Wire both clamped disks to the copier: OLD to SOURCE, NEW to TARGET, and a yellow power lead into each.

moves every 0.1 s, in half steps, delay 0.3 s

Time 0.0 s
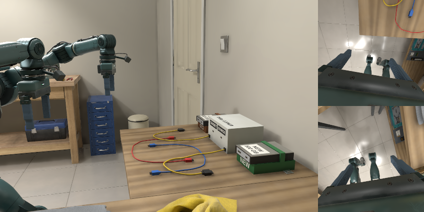C513 R408555444500600500502500400110e377511377 L444549541500600501502501400110e382506581

hold
B503500501
B510498502
B520496505
B530495507
B539494509
B546493511
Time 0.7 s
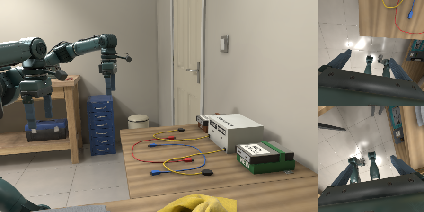C513 R410555444500600500502500400110e379511377 L446549541500600501502501400110e384506581

B553491513
B558490514
B562490515
B565490515
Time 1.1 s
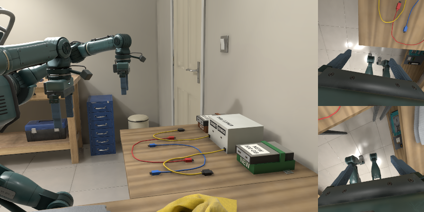C513 R430555445500600500505500400110e398511377 L463549543500600501505501400110e398506581

B566490515
B565490516
B563490516
B560490514
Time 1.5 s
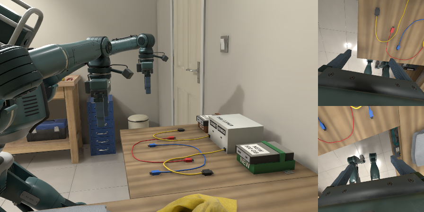C513 R460555446500600500510500400110e430511377 L488549546500600501510501401110e421506581

B555491513
B548492512
B541493510
B533495507
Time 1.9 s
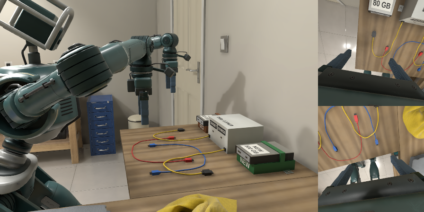C513 R490555450500600500514500401110e464511379 L513549550500600501515501401110e445506582

B524496506
B514498504
B505499501
hold
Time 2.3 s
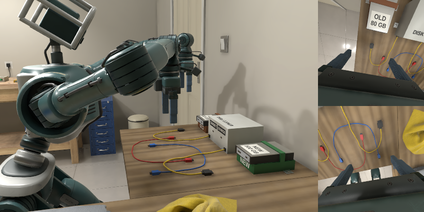C513 R508555452500600500517500401110e486511381 L529549554500600501517501402110e461506584

hold
hold
hold
hold
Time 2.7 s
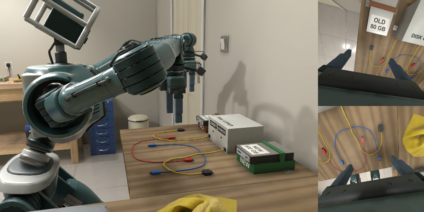C513 R510555453500600500518500402110e491511382 L530549554500600501518501402110e464506584

R528522486502500490460 L493500535
R557548470505500481460 L487500571
R571568462505498472460 L487500577
R578580459506498466460 L488500567
R571590462508498465460 L493500539
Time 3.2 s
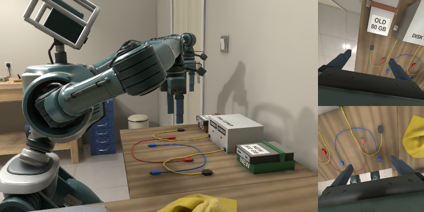C513 R515559451505600501518500402102e490515378 L529549560500600501518501402110e461507588

R559592469508498467460e474544461
R540582479506498477465
R521564491503500488500
R507536498
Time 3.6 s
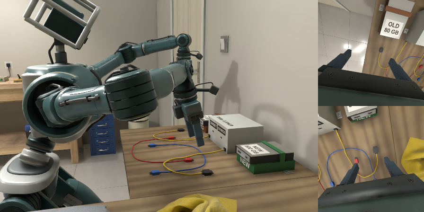C513 R529574443526596505519500402071e486524371 L527549571500600500518500402110e458509592

hold
hold
hold
R500514498
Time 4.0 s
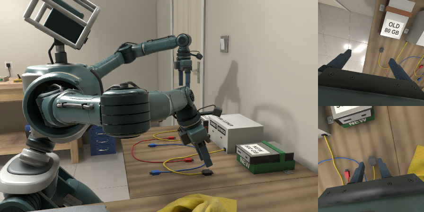C513 R535588440536593507519500402036e484529368 L528549571500600501518501402110e458509592

R501528496
R500534498
R500530500
R500518500
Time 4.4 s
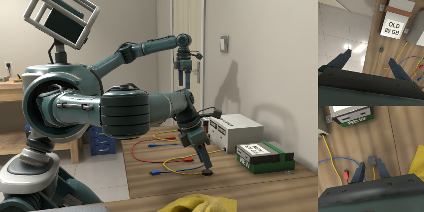C513 R534591440537593507519500402036e484530368 L527549571500600501518501402110e458509592

R500510500
hold
hold
R500500500500500500464
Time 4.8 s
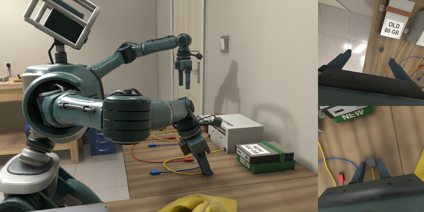C513 R535596439536593507519500402036e485532368 L527549571500600501518501402110e458509592

hold
hold
hold
hold
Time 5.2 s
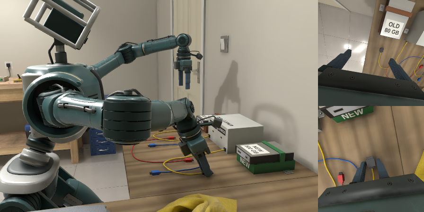C513 R535596439536593507519500402024e485532368 L527549571500600501518501402110e458509592

hold
R507468506
R517440516
R542444537
R568464558e552474564
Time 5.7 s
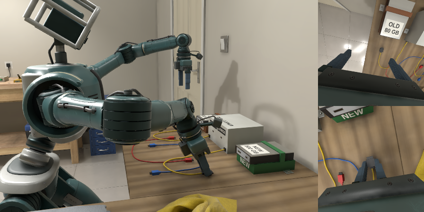C513 R535596439536593507519500402023e485532368 L527549571500600501518501402110e458509592

R574484559
R567498547
R551506529500500498500
R535510517
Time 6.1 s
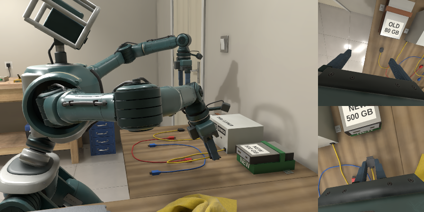C513 R544585447536593507519500402023e492527376 L527549571500600501518501402110e458509592

R517506506
R506502501
hold
hold
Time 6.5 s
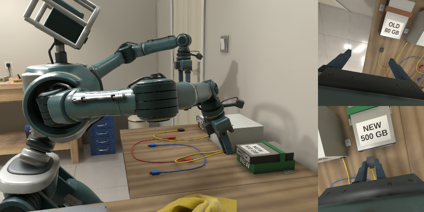C513 R555586454536593507519500402023e498527386 L527549571500600501518501402110e458508592

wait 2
R498500500
hold
R498500500
hold
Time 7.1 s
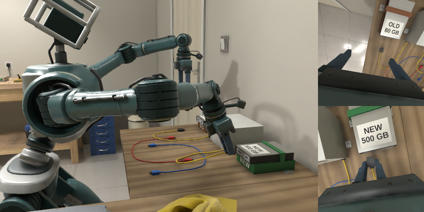C513 R556586455537593507519500402023e499527387 L527549571500600501518501402110e458508592

hold
hold
R511500497502500500500
R522500495504498501500
R521500499
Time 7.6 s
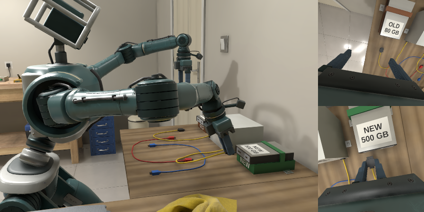C513 R556586455537593507519500402023e498527386 L527549571500600501518501402110e458508592

R518500502500500500500
R517500504
R524500504501500496500
R530500505502500492500
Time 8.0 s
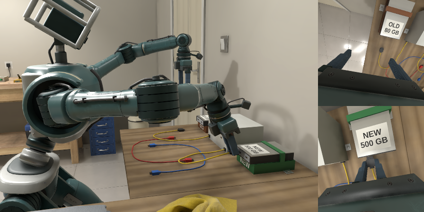C513 R559586454536593509520502402023e499528387 L527549571500600501518501402110e458508592

R534502506
R534502506
R526500504
R512500501501500494500
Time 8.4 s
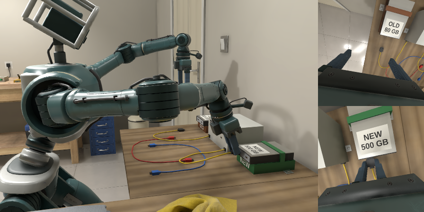C513 R561586454535593508520501402023e500528389 L527548571500600501518501402110e458508592

R500500498501500496500
R496500499
hold
hold
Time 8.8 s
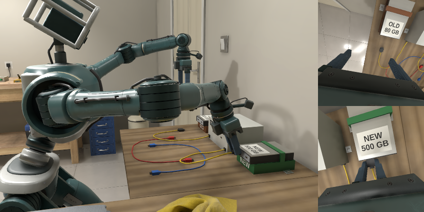C513 R561586455535593508520501402023e500528389 L527549571500600501518501402110e458509592

R498500500500500502513
hold
hold
hold
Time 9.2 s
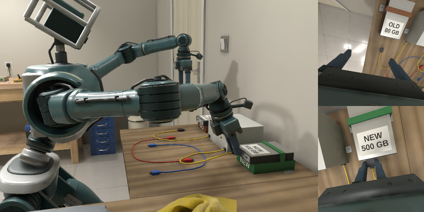C513 R561586455536593508519501402023e500528388 L528549571500600501518501402110e458509592

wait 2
R478468490 L492530475502498490460e484502515
R452434478499500504500 L486562449503498480460e471510528
R429418462498500508500 L479584435505498472460
R418420449498500510500 L481598436506496466460
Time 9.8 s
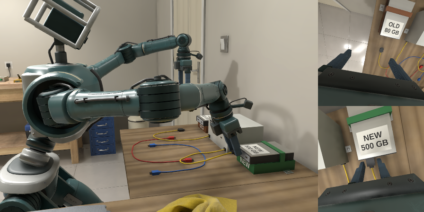C513 R561586454536593508519501402036e500528388 L527549571500600501518501402110e458508592

R415422444497502512500e448466444 L482606440506496466460
R411422441495502511500 L484606449506496468460
R412422440495500511500 L488592464501498480464
R412424440498500510500 L493570480500500490500e510522500
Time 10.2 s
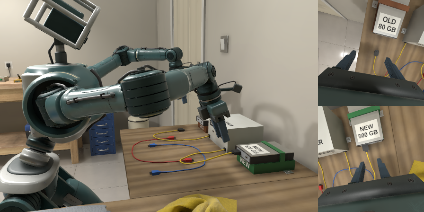C513 R547570447532594508519501402036e492522378 L524567558520598505520501402080e452513598

R412424440498502510500 L496540493e506510499
R413426442496502509500 Le502502500
R429438452496500507500
R449454465
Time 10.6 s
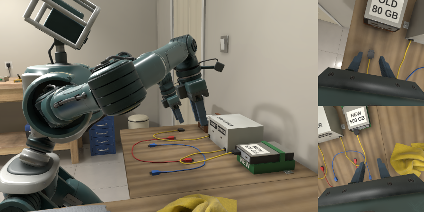C513 R527553434525597506519501402036e480518367 L522587550536593508522500402044e453519599

R472476481
hold
hold
hold
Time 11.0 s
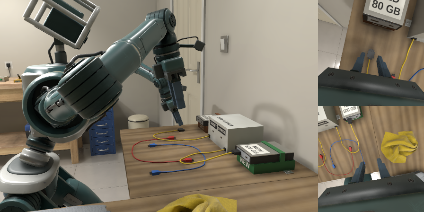C513 R512539424521598504518500402036e471517361 L521588550537593508522500402035e453519599

hold
L502514499
L504528499
L504532499
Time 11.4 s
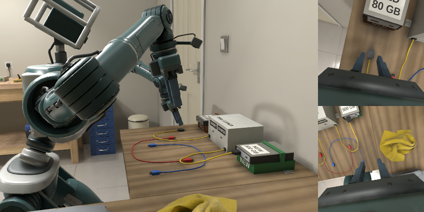C513 R510538423521598504518500402036e470517360 L521588550537593508522500402035e453519599

L502528500500498500500
L500520500
L500510500
hold
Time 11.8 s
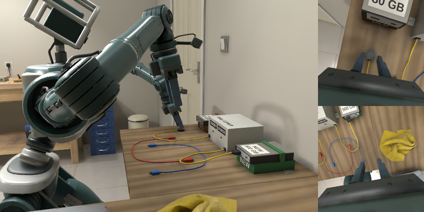C513 R510538423521598504518500402036e470517360 L522593549537593508522500402035e455521599

hold
L500500500500500500465
hold
hold
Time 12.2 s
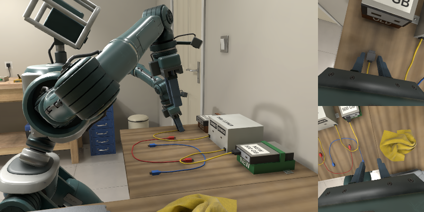C513 R510538423521598504518500402036e470517360 L522595549537593509523500403035e456523599

hold
hold
hold
L507468504500502500500
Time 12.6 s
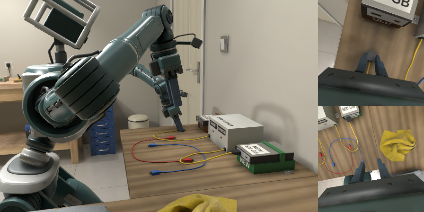C513 R510538423521598504518500402036e470517360 L522595550537593509523500403023e456523599

L518438509
L543446519500504500500e499478494
L562470525500506500500e514486485
L558490522
L540500512
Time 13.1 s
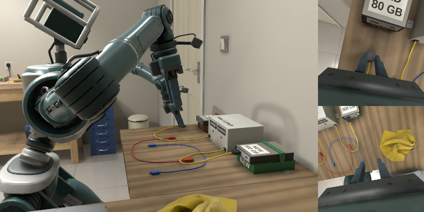C513 R510538423521598504518500402036e470517360 L524589551537593508522500402022e455520599

L519504505
L506502501
hold
hold
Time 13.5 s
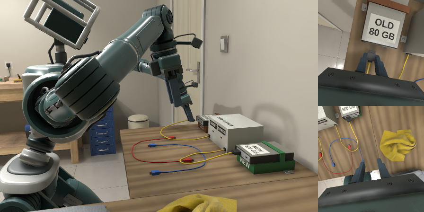C513 R510538423521598504518500402036e470517360 L535585555536593507519500402022e458519596

L500500500
L502500500
L507500506498502500500
L514500512498502501500
L516500510
L516500504
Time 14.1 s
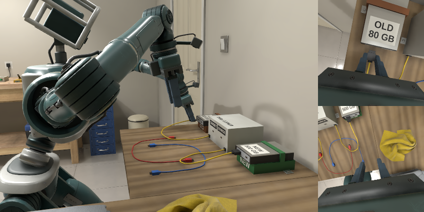C513 R510538423521598504518500402036e470517360 L536585555537593508520500402022e459520596

L517500504500500498500
L525500506501500496500
L529500507502500492500
L535500508
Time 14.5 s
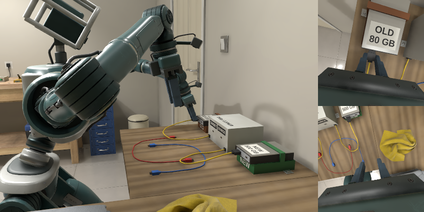C513 R510538423521598504518500402036e470517360 L539586557535593506519499402022e459521595

L535500507
L529500507
L514500503500500492500
L500500500499500496500
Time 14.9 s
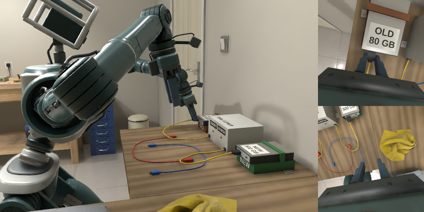C513 R510538423521598504518500402036e470517360 L540586557534594506518500402022e461521594

L498500500
hold
hold
hold
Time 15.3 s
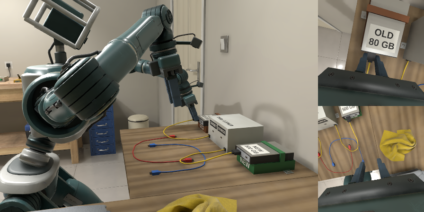C513 R511538423521598504518500402036e470517360 L541586557536593506519499402022e460521595

L498500500
L496500499
hold
L494498499
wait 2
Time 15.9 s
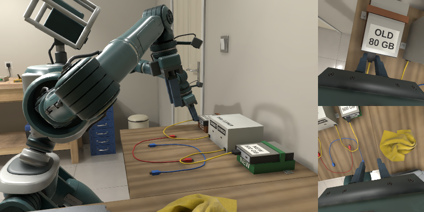C513 R511538423521598504518500402036e470517360 L541586557537593506519499402022e460521595

L494500499501500502513
hold
L498498500
hold
hold
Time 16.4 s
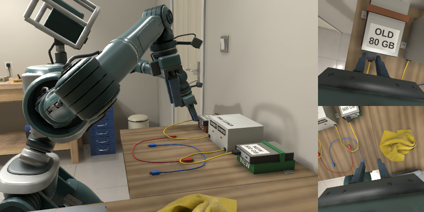C513 R510538423521598504518500402036e470517360 L540586557536593507519500402032e460521595

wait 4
L502500500
hold
hold
hold
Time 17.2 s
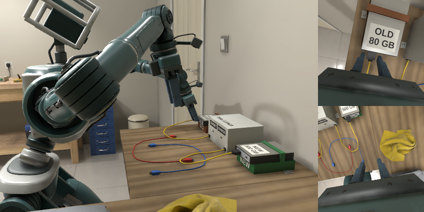C513 R510538423521598504518500402036e470517360 L540585557536593507519500402035e460521595

L473478483499500506491e492480500
L443458462497498512500
L423466434495496519500
L413488411495496528500
L411510400495498530500e528482468
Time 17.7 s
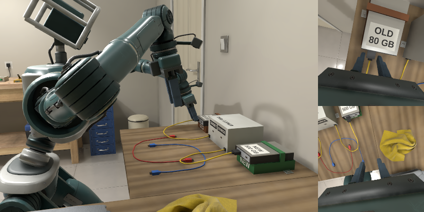C513 R511538423520598504518500402036e470517360 L538584556534594506519500402030e459519595

L414524403495498528500e533490465
L437540427495498521500e532506471
L460548453497498514500
L482532479
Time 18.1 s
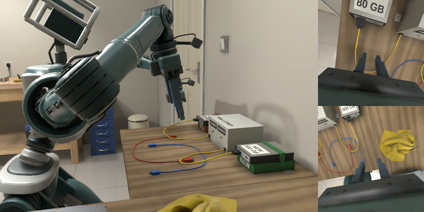C513 R510538423521598504518500402036e470517360 L520580538518598504521500402026e462514591

hold
L500502500
hold
L500502500
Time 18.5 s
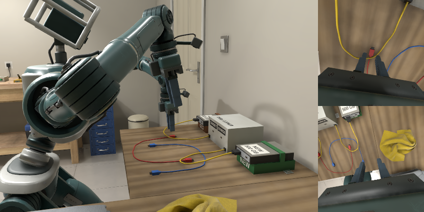C513 R510538423521598504518500402036e470517360 L510588527507600502522500403026e467516586

L502514500500502500500
L502526499500504500500
L502530499
L500526500500502500500
L500516500
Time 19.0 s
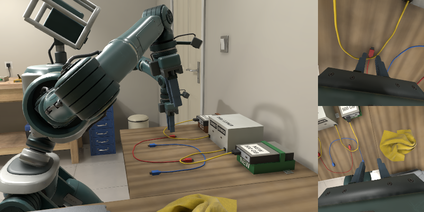C513 R510538423521598504518500402036e470517360 L511590527507600502522500402026e467517586

L500508500
hold
hold
L500500500500500500473
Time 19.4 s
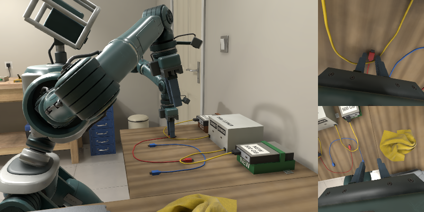C513 R510538423521598504518500402036e470517360 L511595527507600502520500402026e468520586

hold
hold
hold
hold
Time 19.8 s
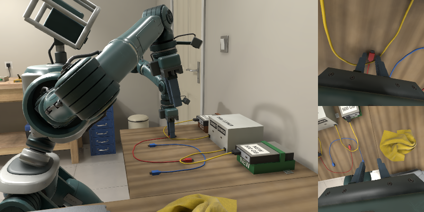C513 R510538423521598504518500402036e470517360 L511596527507600502520500402025e469520586

hold
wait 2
L511464507
L526432519
L558440543500502500500e489478503
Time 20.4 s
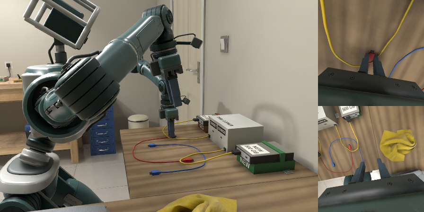C513 R510538423521598504518500402036e470517360 L511596527507600502520500402013e469520586

L586466562
L596488562
L586504552
L566510534500502498500
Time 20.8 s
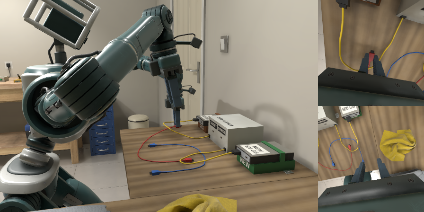C513 R510538423521598504518500402036e470517360 L520584533507600501519500402013e467516587

L545512519
L523508508500500498500
hold
hold
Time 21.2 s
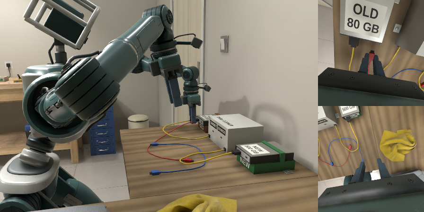C513 R510538423521598504518500402036e470517360 L537585543506600501518500402013e471520583

hold
L506502508499500506500
L513502513500500510500
L517502508498500508500e515500479
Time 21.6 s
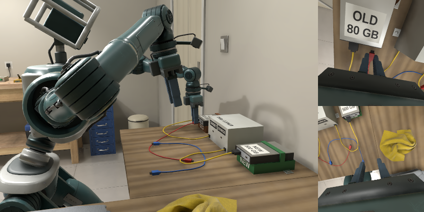C513 R510538423521598504518500402036e470517360 L538586544507600501519500402013e472521582

L516500504500500502500e512500484
L517498504e509502488
L523500506501500496500
L528500505502500492500
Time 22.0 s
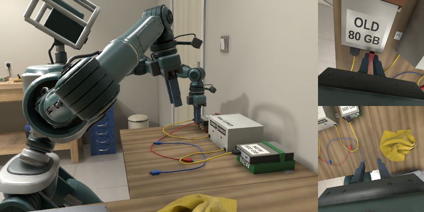C513 R510538423521598504518500402036e470517360 L541586546501600500519500402014e474522579

L528500505
L527500507500500490500
L523500506
L512500503500500492500
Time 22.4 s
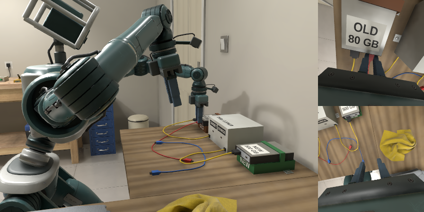C513 R510538423521598504518500402036e470517360 L543586546500600501519501402013e476523577

L500500500499500496500
L496500499
hold
hold
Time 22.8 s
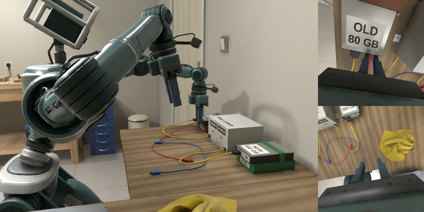C513 R510538423521598504518500402036e470517360 L543586546500600500519500402013e476523577

L498500500500500500513
hold
hold
hold
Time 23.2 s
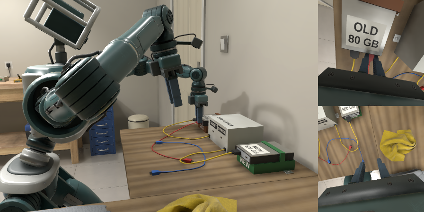C513 R511538423521598504518500402036e470517360 L543586546502600500519500402014e475523578

hold
hold
R508520527500508500491 L475466502
R517544556500518502500 L445432507501500496500
R519562573500528502500 L421418520502500492500e432448562
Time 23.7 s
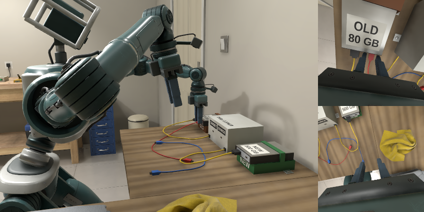C513 R510538423521598504518500402036e470517360 L542586546502600500519500402026e475523579

R522574577501536502500 L409422529502500490500e416452568
R523580576501540502500 L401422536502500490500e405466570
R521584573500540502500 L398422539502502490500e400478564
R522588571502538500500 L396422541502502492500e400488558
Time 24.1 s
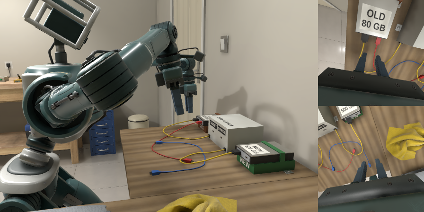C513 R514549435520598500502500400027e477515366 L529572549507600501519500402026e466515587

R520590569502538500500 L396422541500500492500e399498550
R518592562501538502500 L398422539500500492500e401504542
R516592553502536500500 L402426540502500492500
R512578536502524500500 L418438532
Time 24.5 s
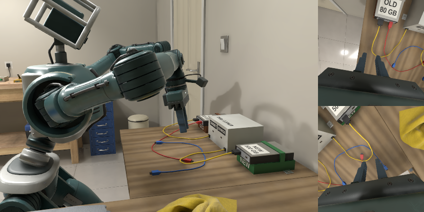C513 R519568451518598495472500404027e490514380 L507554557515599503518500402026e444510601

R508560518500510500500e517520525 L439454522
R504534507e506508508 L469474511
Re501502502 L488492505
hold
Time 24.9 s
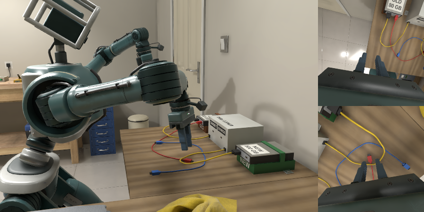C513 R522586461515599491452499412027e500520393 L487540565521598503518499402026e425512609

hold
hold
hold
R500514502500502500493
R500528502
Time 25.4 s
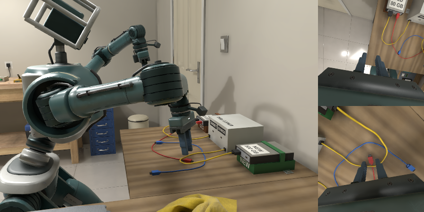C513 R522589462515598491452500412027e501521395 L485538566520598503518500402026e422513610

R501532502
R501528502
R500518500
R498510500
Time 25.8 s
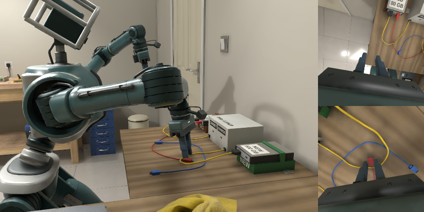C513 R522593462515598491451499413020e502522395 L485538566520598504518500402026e422513610

hold
hold
R500498500502500500480
hold
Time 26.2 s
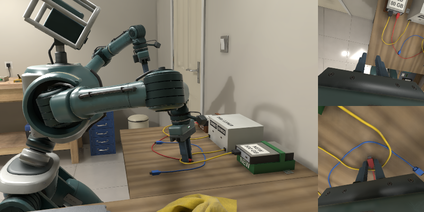C513 R522596462515598491451500413020e502524396 L485538566520598504518500402026e422513610

hold
hold
hold
hold
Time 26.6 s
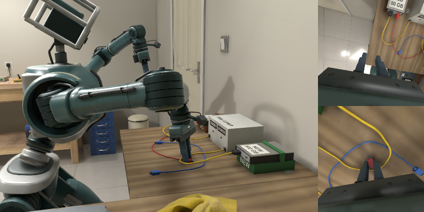C513 R522596462515599492451500413014e502524395 L485538566520598504518500402026e422513610

R505466505500494500500
R512436517500484500500
R530436544498462500500
R552454574498440500500
R567478588500436500500
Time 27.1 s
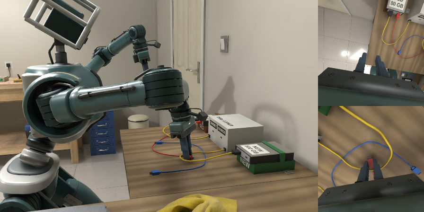C513 R523591463515599493454500411014e502523395 L485538566520598504518500402026e422513610

R571498587502440499500e521512575
R568510574502450499500e516514570
R562514558502462499500
R549514537500478498500
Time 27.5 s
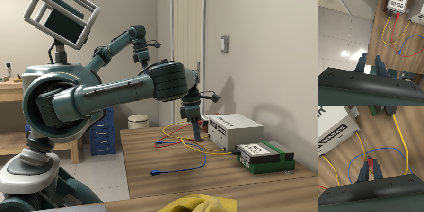C513 R535583479516599498495499400014e505521407 L485538566520598504518500402026e422513610

R535512519500492498500
R519508507
hold
hold
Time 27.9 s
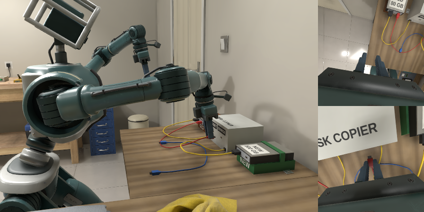C513 R548586490517599503519500402014e508525421 L485538566520598504518500402026e422513610

hold
R502500499
R511500497500498502500
R518500494
R517500496
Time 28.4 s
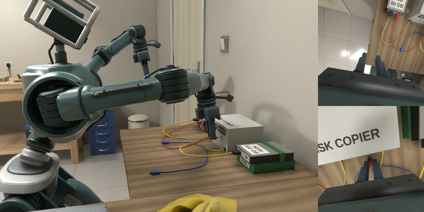C513 R549586490517599503519500402014e508525421 L485538566520598504518500402026e422513610

R516500500
R519500505500500498500
R524500504501500496500
R530502505501500494500
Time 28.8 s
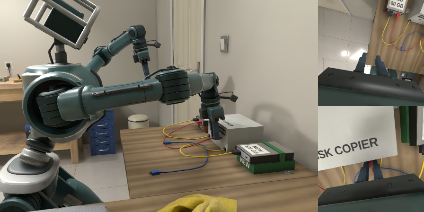C513 R552586490516599503520500402014e508526422 L485538566520598504518500402026e422513610

R534502506502502490500
R528502505
R524502504 L504502501
R512500501503500495500
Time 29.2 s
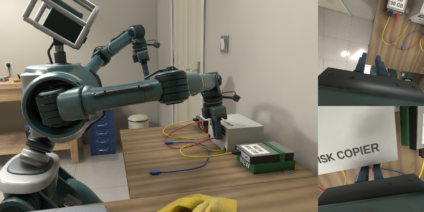C513 R554586490515599502520499402014e508527425 L484538566520598504518500402026e422513610

R500500498502500499500
R498500500
R498500500
R498500500
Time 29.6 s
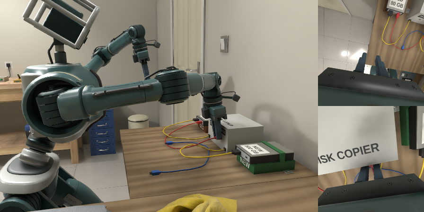C513 R554586490515599503520500402014e508527425 L484538566520598504518500402026e422513610

hold
R498500500500500502513
hold
hold
hold
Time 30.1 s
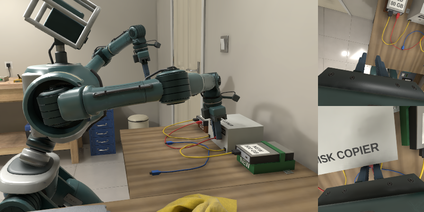C513 R554586490516599503520500402014e508526423 L485538566520598504518500402026e422513610

hold
hold
R482478500500520500500
R463460501500544500500
R455464506500572502500
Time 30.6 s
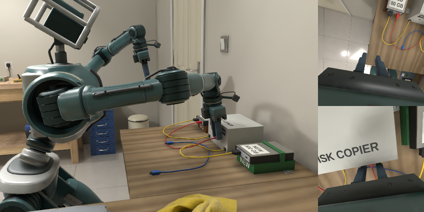C513 R554586490515599503519500402027e508527424 L485538566520598504518500402026e422513610

R456480510501594504500
R455490514501604504500
R453494515501606504500e493478529
R451496517501604504500e493482527
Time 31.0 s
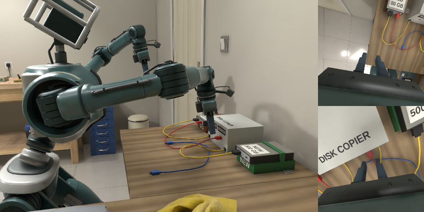C513 R547580490515599498488500401027e507522424 L485538566520598504518500402026e422513610

R450496519501604502500
R448500520501606502500
R448502520504604501500
R448504520504604501500
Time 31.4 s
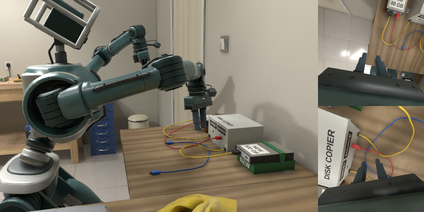C513 R537578494508599490421500439027e506518430 L485538566520598504518500402026e422513610

R450508521502604500500
R452510521502606499500e495484505
R454512520502606499500e493480502
R457518516502604499500
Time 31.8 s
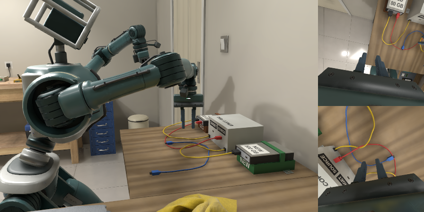C513 R525579499499599490401500515027e505516433 L485538566520598504518500402026e422513610

R459524517502600499500
R466534514500576500500
R472540512500548500500
R484528506500522500500
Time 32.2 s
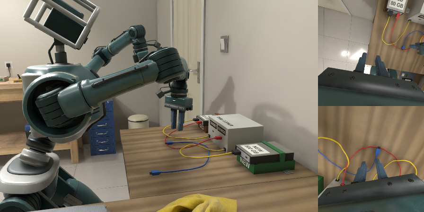C513 R515582503494600495442500581027e504513434 L485538566520598504518500402026e422513610

R496510501500506500500
hold
R500500500
R500502500
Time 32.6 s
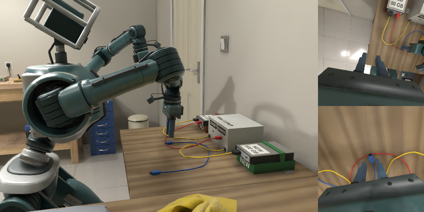C513 R509589506493600498479500598027e504513435 L485538566520598504518500402026e422513610

R500514500500496500500
R501528502500492500500
R501532502
R502530500
R500520500
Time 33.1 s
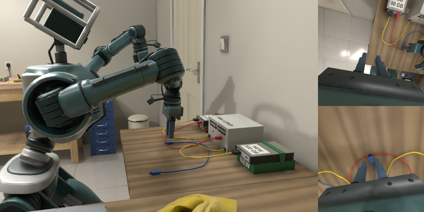C513 R509591506493600498477500597027e505515436 L485538566520598504518500402026e422513610

R500510500
R500502500500498500500
R500500500
hold
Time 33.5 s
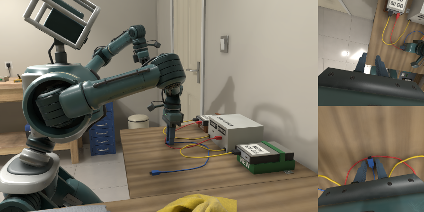C513 R509596506493600498476500597027e505518437 L485538566520598504518500402026e422513610

R500500500500500500473
hold
hold
hold
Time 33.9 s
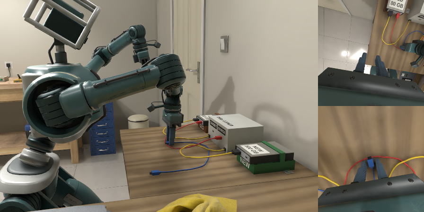C513 R509597506493600498475500597027e505518437 L485538566520598504518500402026e422513610

hold
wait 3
R507470489500482500500
R513442479500460500500
R521444464500436500500
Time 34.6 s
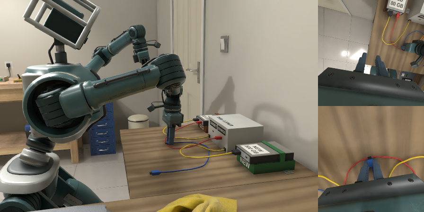C513 R509597506493600498475500597014e505518437 L485538566520598504518500402026e422513610

R528462451500414500500
R535474443500402500500
R538480437500400500500e501500445
R543484432500400500500e498500440
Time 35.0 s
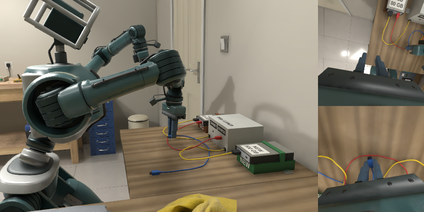C513 R513587500494600496441500580014e505515429 L485538566520598503518500402026e422513610

R548488427500400500500e497506436
R551492426500400498500e494508433
R551494424500400498500
R554496422500402500500
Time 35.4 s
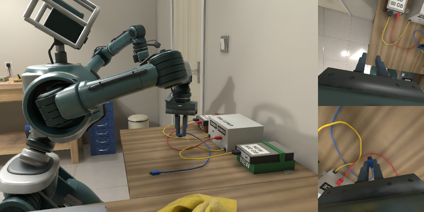C513 R522582485499600493401500517014e505516415 L485538566520598503518500402026e422513610

R556500423500402500500
R557504425500400500500
R556504429500400500500
R555506433499400498500e486516457
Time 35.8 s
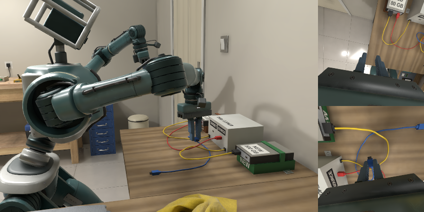C513 R532581470503600494412500453014e504518404 L485538566520598503518500402026e422513610

R556510439499402498500e486510466
R559514444500414498500
R559518453500432500500
R548518471498462500500
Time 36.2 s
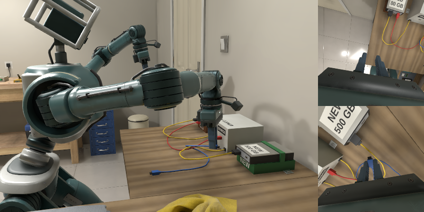C513 R544582454506600498468500405014e500523392 L485538566520598503518500402026e422513610

R536516488499486498500
R519508496
hold
hold
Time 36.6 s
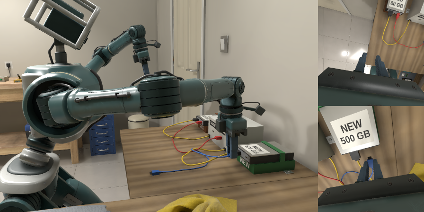C513 R556586444506600501517500402014e500527390 L485538566520598504518500402026e422513610

hold
R506500499499500504500
R513500499499498506500
R515500499
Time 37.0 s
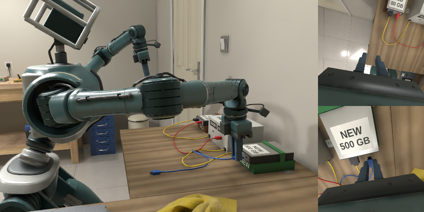C513 R559587443507600501519500402014e501527391 L485538566520598504518500402026e422513610

R514500501
R518500502500500498500
R524502504501500496500
R530502505501500494500
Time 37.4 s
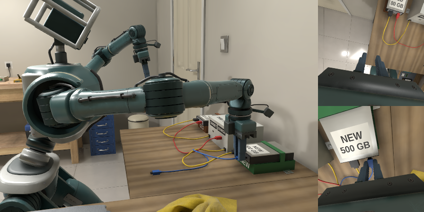C513 R561587443504600501520500402014e502528394 L485538566520598504518500402026e422513610

R531502508502500492500
R525502506502500490500
R523502506
R510502502501500494500
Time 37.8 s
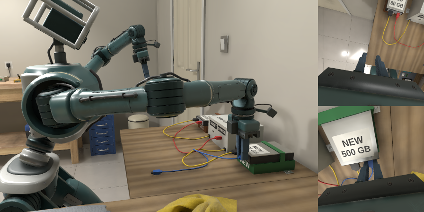C513 R563587443503600500520500402014e503528396 L484538566520598504518500402026e422513609

R498502500502500499500
R496500501
R496500501
hold
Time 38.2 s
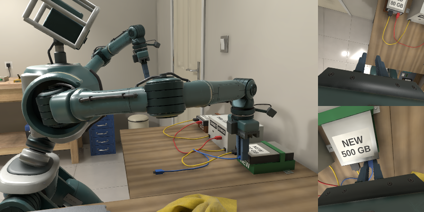C513 R563587443504600500520499402014e503528396 L484538566520598504518500402026e422513610

hold
hold
hold
hold
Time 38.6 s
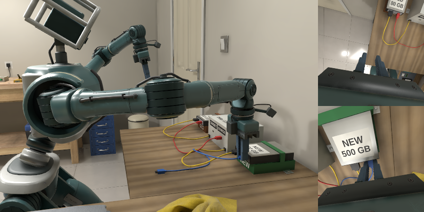C513 R563587443505600501520500402014e503528395 L485538566520598504518500402026e422513610

hold
R496500501500500502513
hold
hold
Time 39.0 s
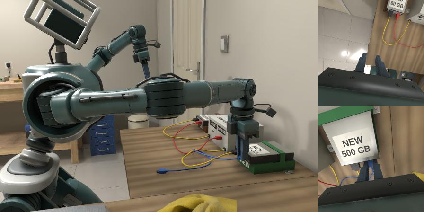C513 R563587443505600501520500402014e503528395 L485538566520598504518500402026e422513610

hold
hold
hold
R478478497500520498500
R456458495499544496500
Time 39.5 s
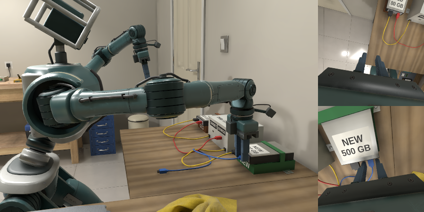C513 R562587443505600501520500402027e503528395 L485538566520598504518500402026e422513610

R446462495498572493500
R445478497498594491500e480472472
R443488498498604491500e484472482
R436492499496606491500
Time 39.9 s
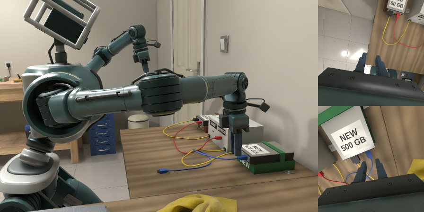C513 R554581443508600498488499401027e499524389 L485538566520598504518500402026e422513610

R432496500492606492500
R430498500491606496500
R428498501490606498500
R426500501488606499500e501482513
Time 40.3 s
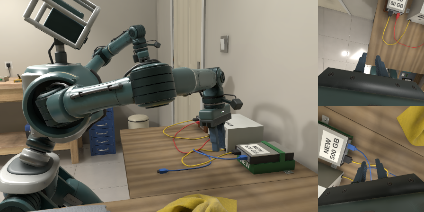C513 R542579443511599489427500432027e497520386 L485538566520598504518500402026e422513610

R426504501487606501500e501484513
R428508501489606502500e501492506
R430510500491608504500e497498495
R434512500490608508500e495502488
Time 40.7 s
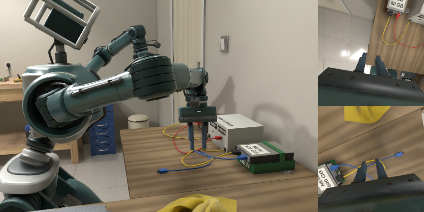C513 R526579443498597476400500505027e497516388 L485538566520598504518500402026e422513610

R438516501491606510500e491508479
R442520502494600509500e483510467
R451532500496576507500
R461540501499548506500
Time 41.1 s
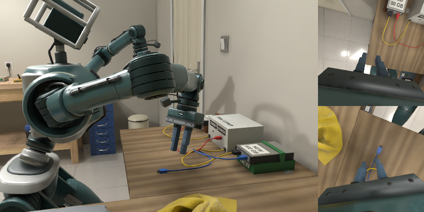C513 R511581443475595479435500576027e496515388 L485538566520598504518500402026e422513610

R479528501499522504500
R494508501500506500500
hold
R502498500500500500500
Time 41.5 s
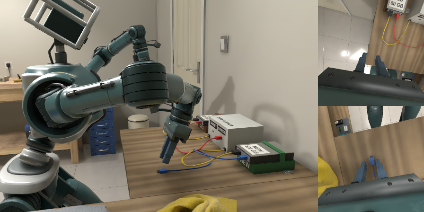C513 R501588443463593493480500598027e493519381 L485538566520598504518500402026e422513610

hold
R500502500
R502516500500502500500
R504528501
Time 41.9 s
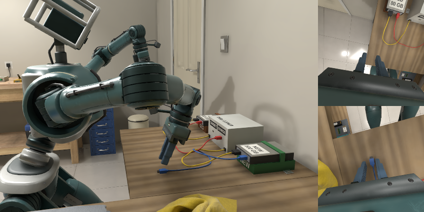C513 R501588443463593493481500598027e493519381 L485538566520598504518500402026e422513610

R504532501500502500500
R502528500
R500518500
R500508500
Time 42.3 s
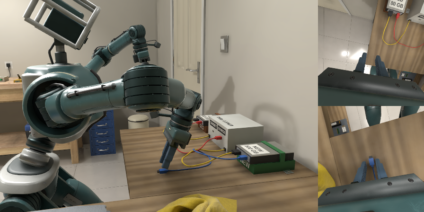C513 R501592444463593493482500598027e493521381 L485538566520598504518500402026e422513610

R500504500
hold
hold
R500500500500500500473
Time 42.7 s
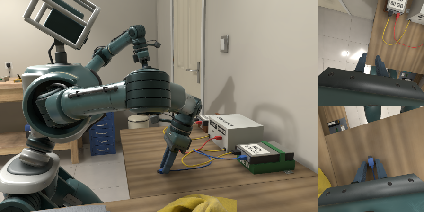C513 R502596444463593494483500599027e494523381 L485538566520598504518500402026e422513610

hold
hold
hold
hold
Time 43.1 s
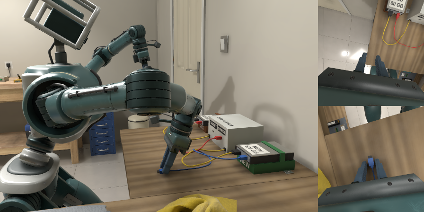C513 R502596444463593494483500598016e494523381 L485538566520598504518500402026e422513610

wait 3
R506470510500482500500
R511442523500458500500
R518446537500430500500
R524464547500410500500e535474585
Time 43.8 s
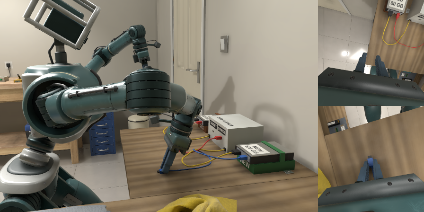C513 R502595444463593493481500598014e495522383 L485538566520598504518500402026e422513610

R528476556500402500500e533478594
R532480561500400498500e527484593 L500500500
R535486566500398498500e520490587
R538490573502398500500e515494584
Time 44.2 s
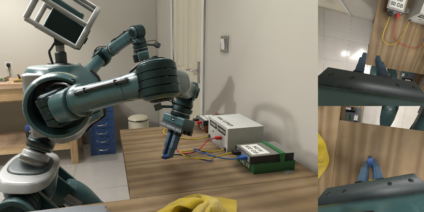C513 R506585451470593477438500578014e500517395 L485538566520598504518500402026e422513610

R541492578502398500500e508496576
R545494579500398500500
R546498581500398498500
R548500582502400500500
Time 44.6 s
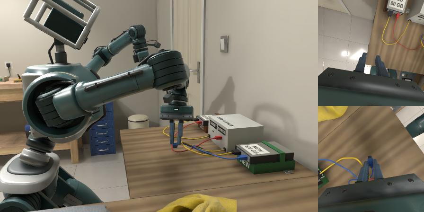C513 R513582466495593463401500512014e505515414 L485538566520598504518500402026e422513609

R549502578502400500500
R548504575502398500500
R546508573502398499500e502508507
R549510569502400499500
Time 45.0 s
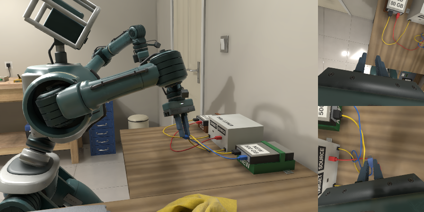C513 R524581484523593470421500439014e506515428 L485538566520598504518500402026e422513609

R552514566500412500500
R554516558500432500500
R545516544502460499500
R533514524502486499500
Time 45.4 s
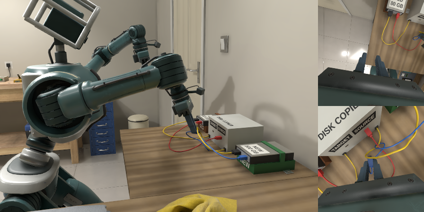C513 R535582500537593495486500401014e506518430 L485538566520598504518500402026e422513610

R517510508
R504504501500500500500
hold
hold
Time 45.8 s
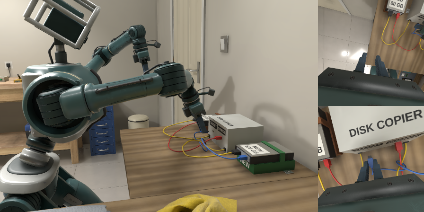C513 R545586510537593507519500402014e507524434 L485538566520598504518500402026e422513610

hold
R511496497500498500500
R520494495500496502500
R521496499
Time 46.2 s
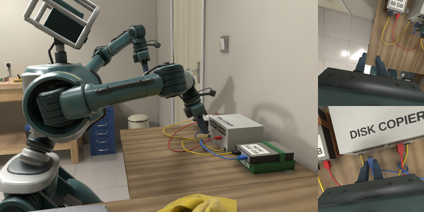C513 R545586510537593507519500402014e507524434 L485538566520598504518500402026e422513610

R518498502
R517500504500500498500
R522500503501500494500
R526500504
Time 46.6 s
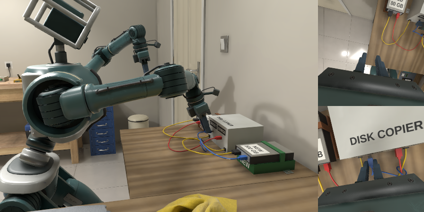C513 R548586509536593508520500402014e507524434 L485538566520598504518500402026e422513610

R526500504501500494500
R526500504502500492500
R524500504
R512500501503500497500
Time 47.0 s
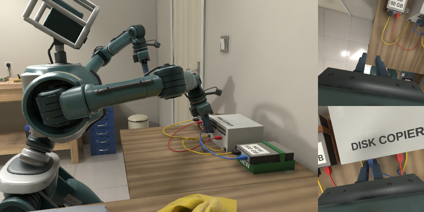C513 R551586510536593507520500402014e507525436 L484538566520598504518500402026e422513610

R499498498502500499500
R496498499
hold
hold
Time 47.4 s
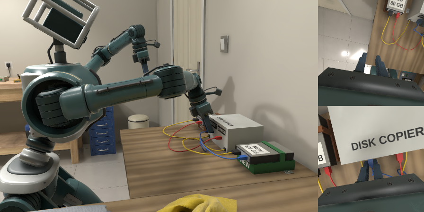C513 R551586510536593507520500402014e507525436 L484538566520598504518500402026e422513610

hold
R496498499500500502513
hold
R498498500500500500500
hold
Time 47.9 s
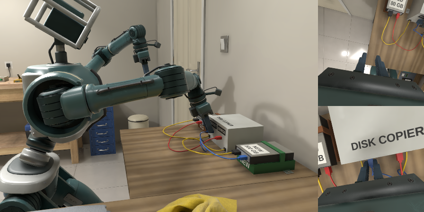C513 R551586510537593508520500402014e507525435 L485538566520598504518500402026e422513610

R496494499
R475462494
R451426490500500500533
R426408484
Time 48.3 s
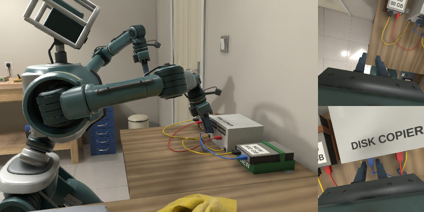C513 R550585510536593508520500402027e507525435 L485538566520598504518500402026e422513610

R408410480
R406420481
R415436484
R451464490
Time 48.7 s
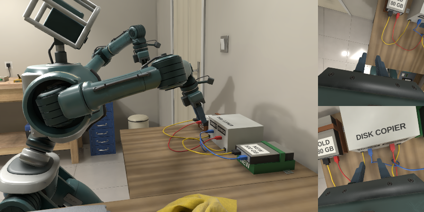C513 R540572508536593508520501402041e506516430 L485538566520598504518500402026e422513610

R484490496
hold
hold
R500500500
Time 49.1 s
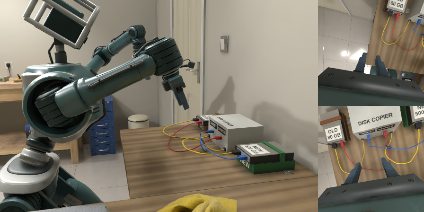C513 R523558504537593508520501402060e503507425 L485538566520598503518500402026e422513610

hold
hold
hold
hold
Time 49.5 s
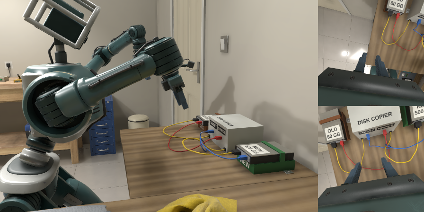C513 R523558504536593508520501402060e503507425 L485538566520598504518500402026e422513610

hold
hold
hold
hold
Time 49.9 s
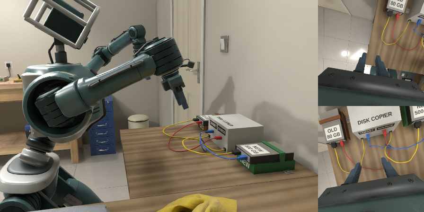C513 R523558504536593508520501402060e503507425 L485538566520598504518500402026e422513610

done
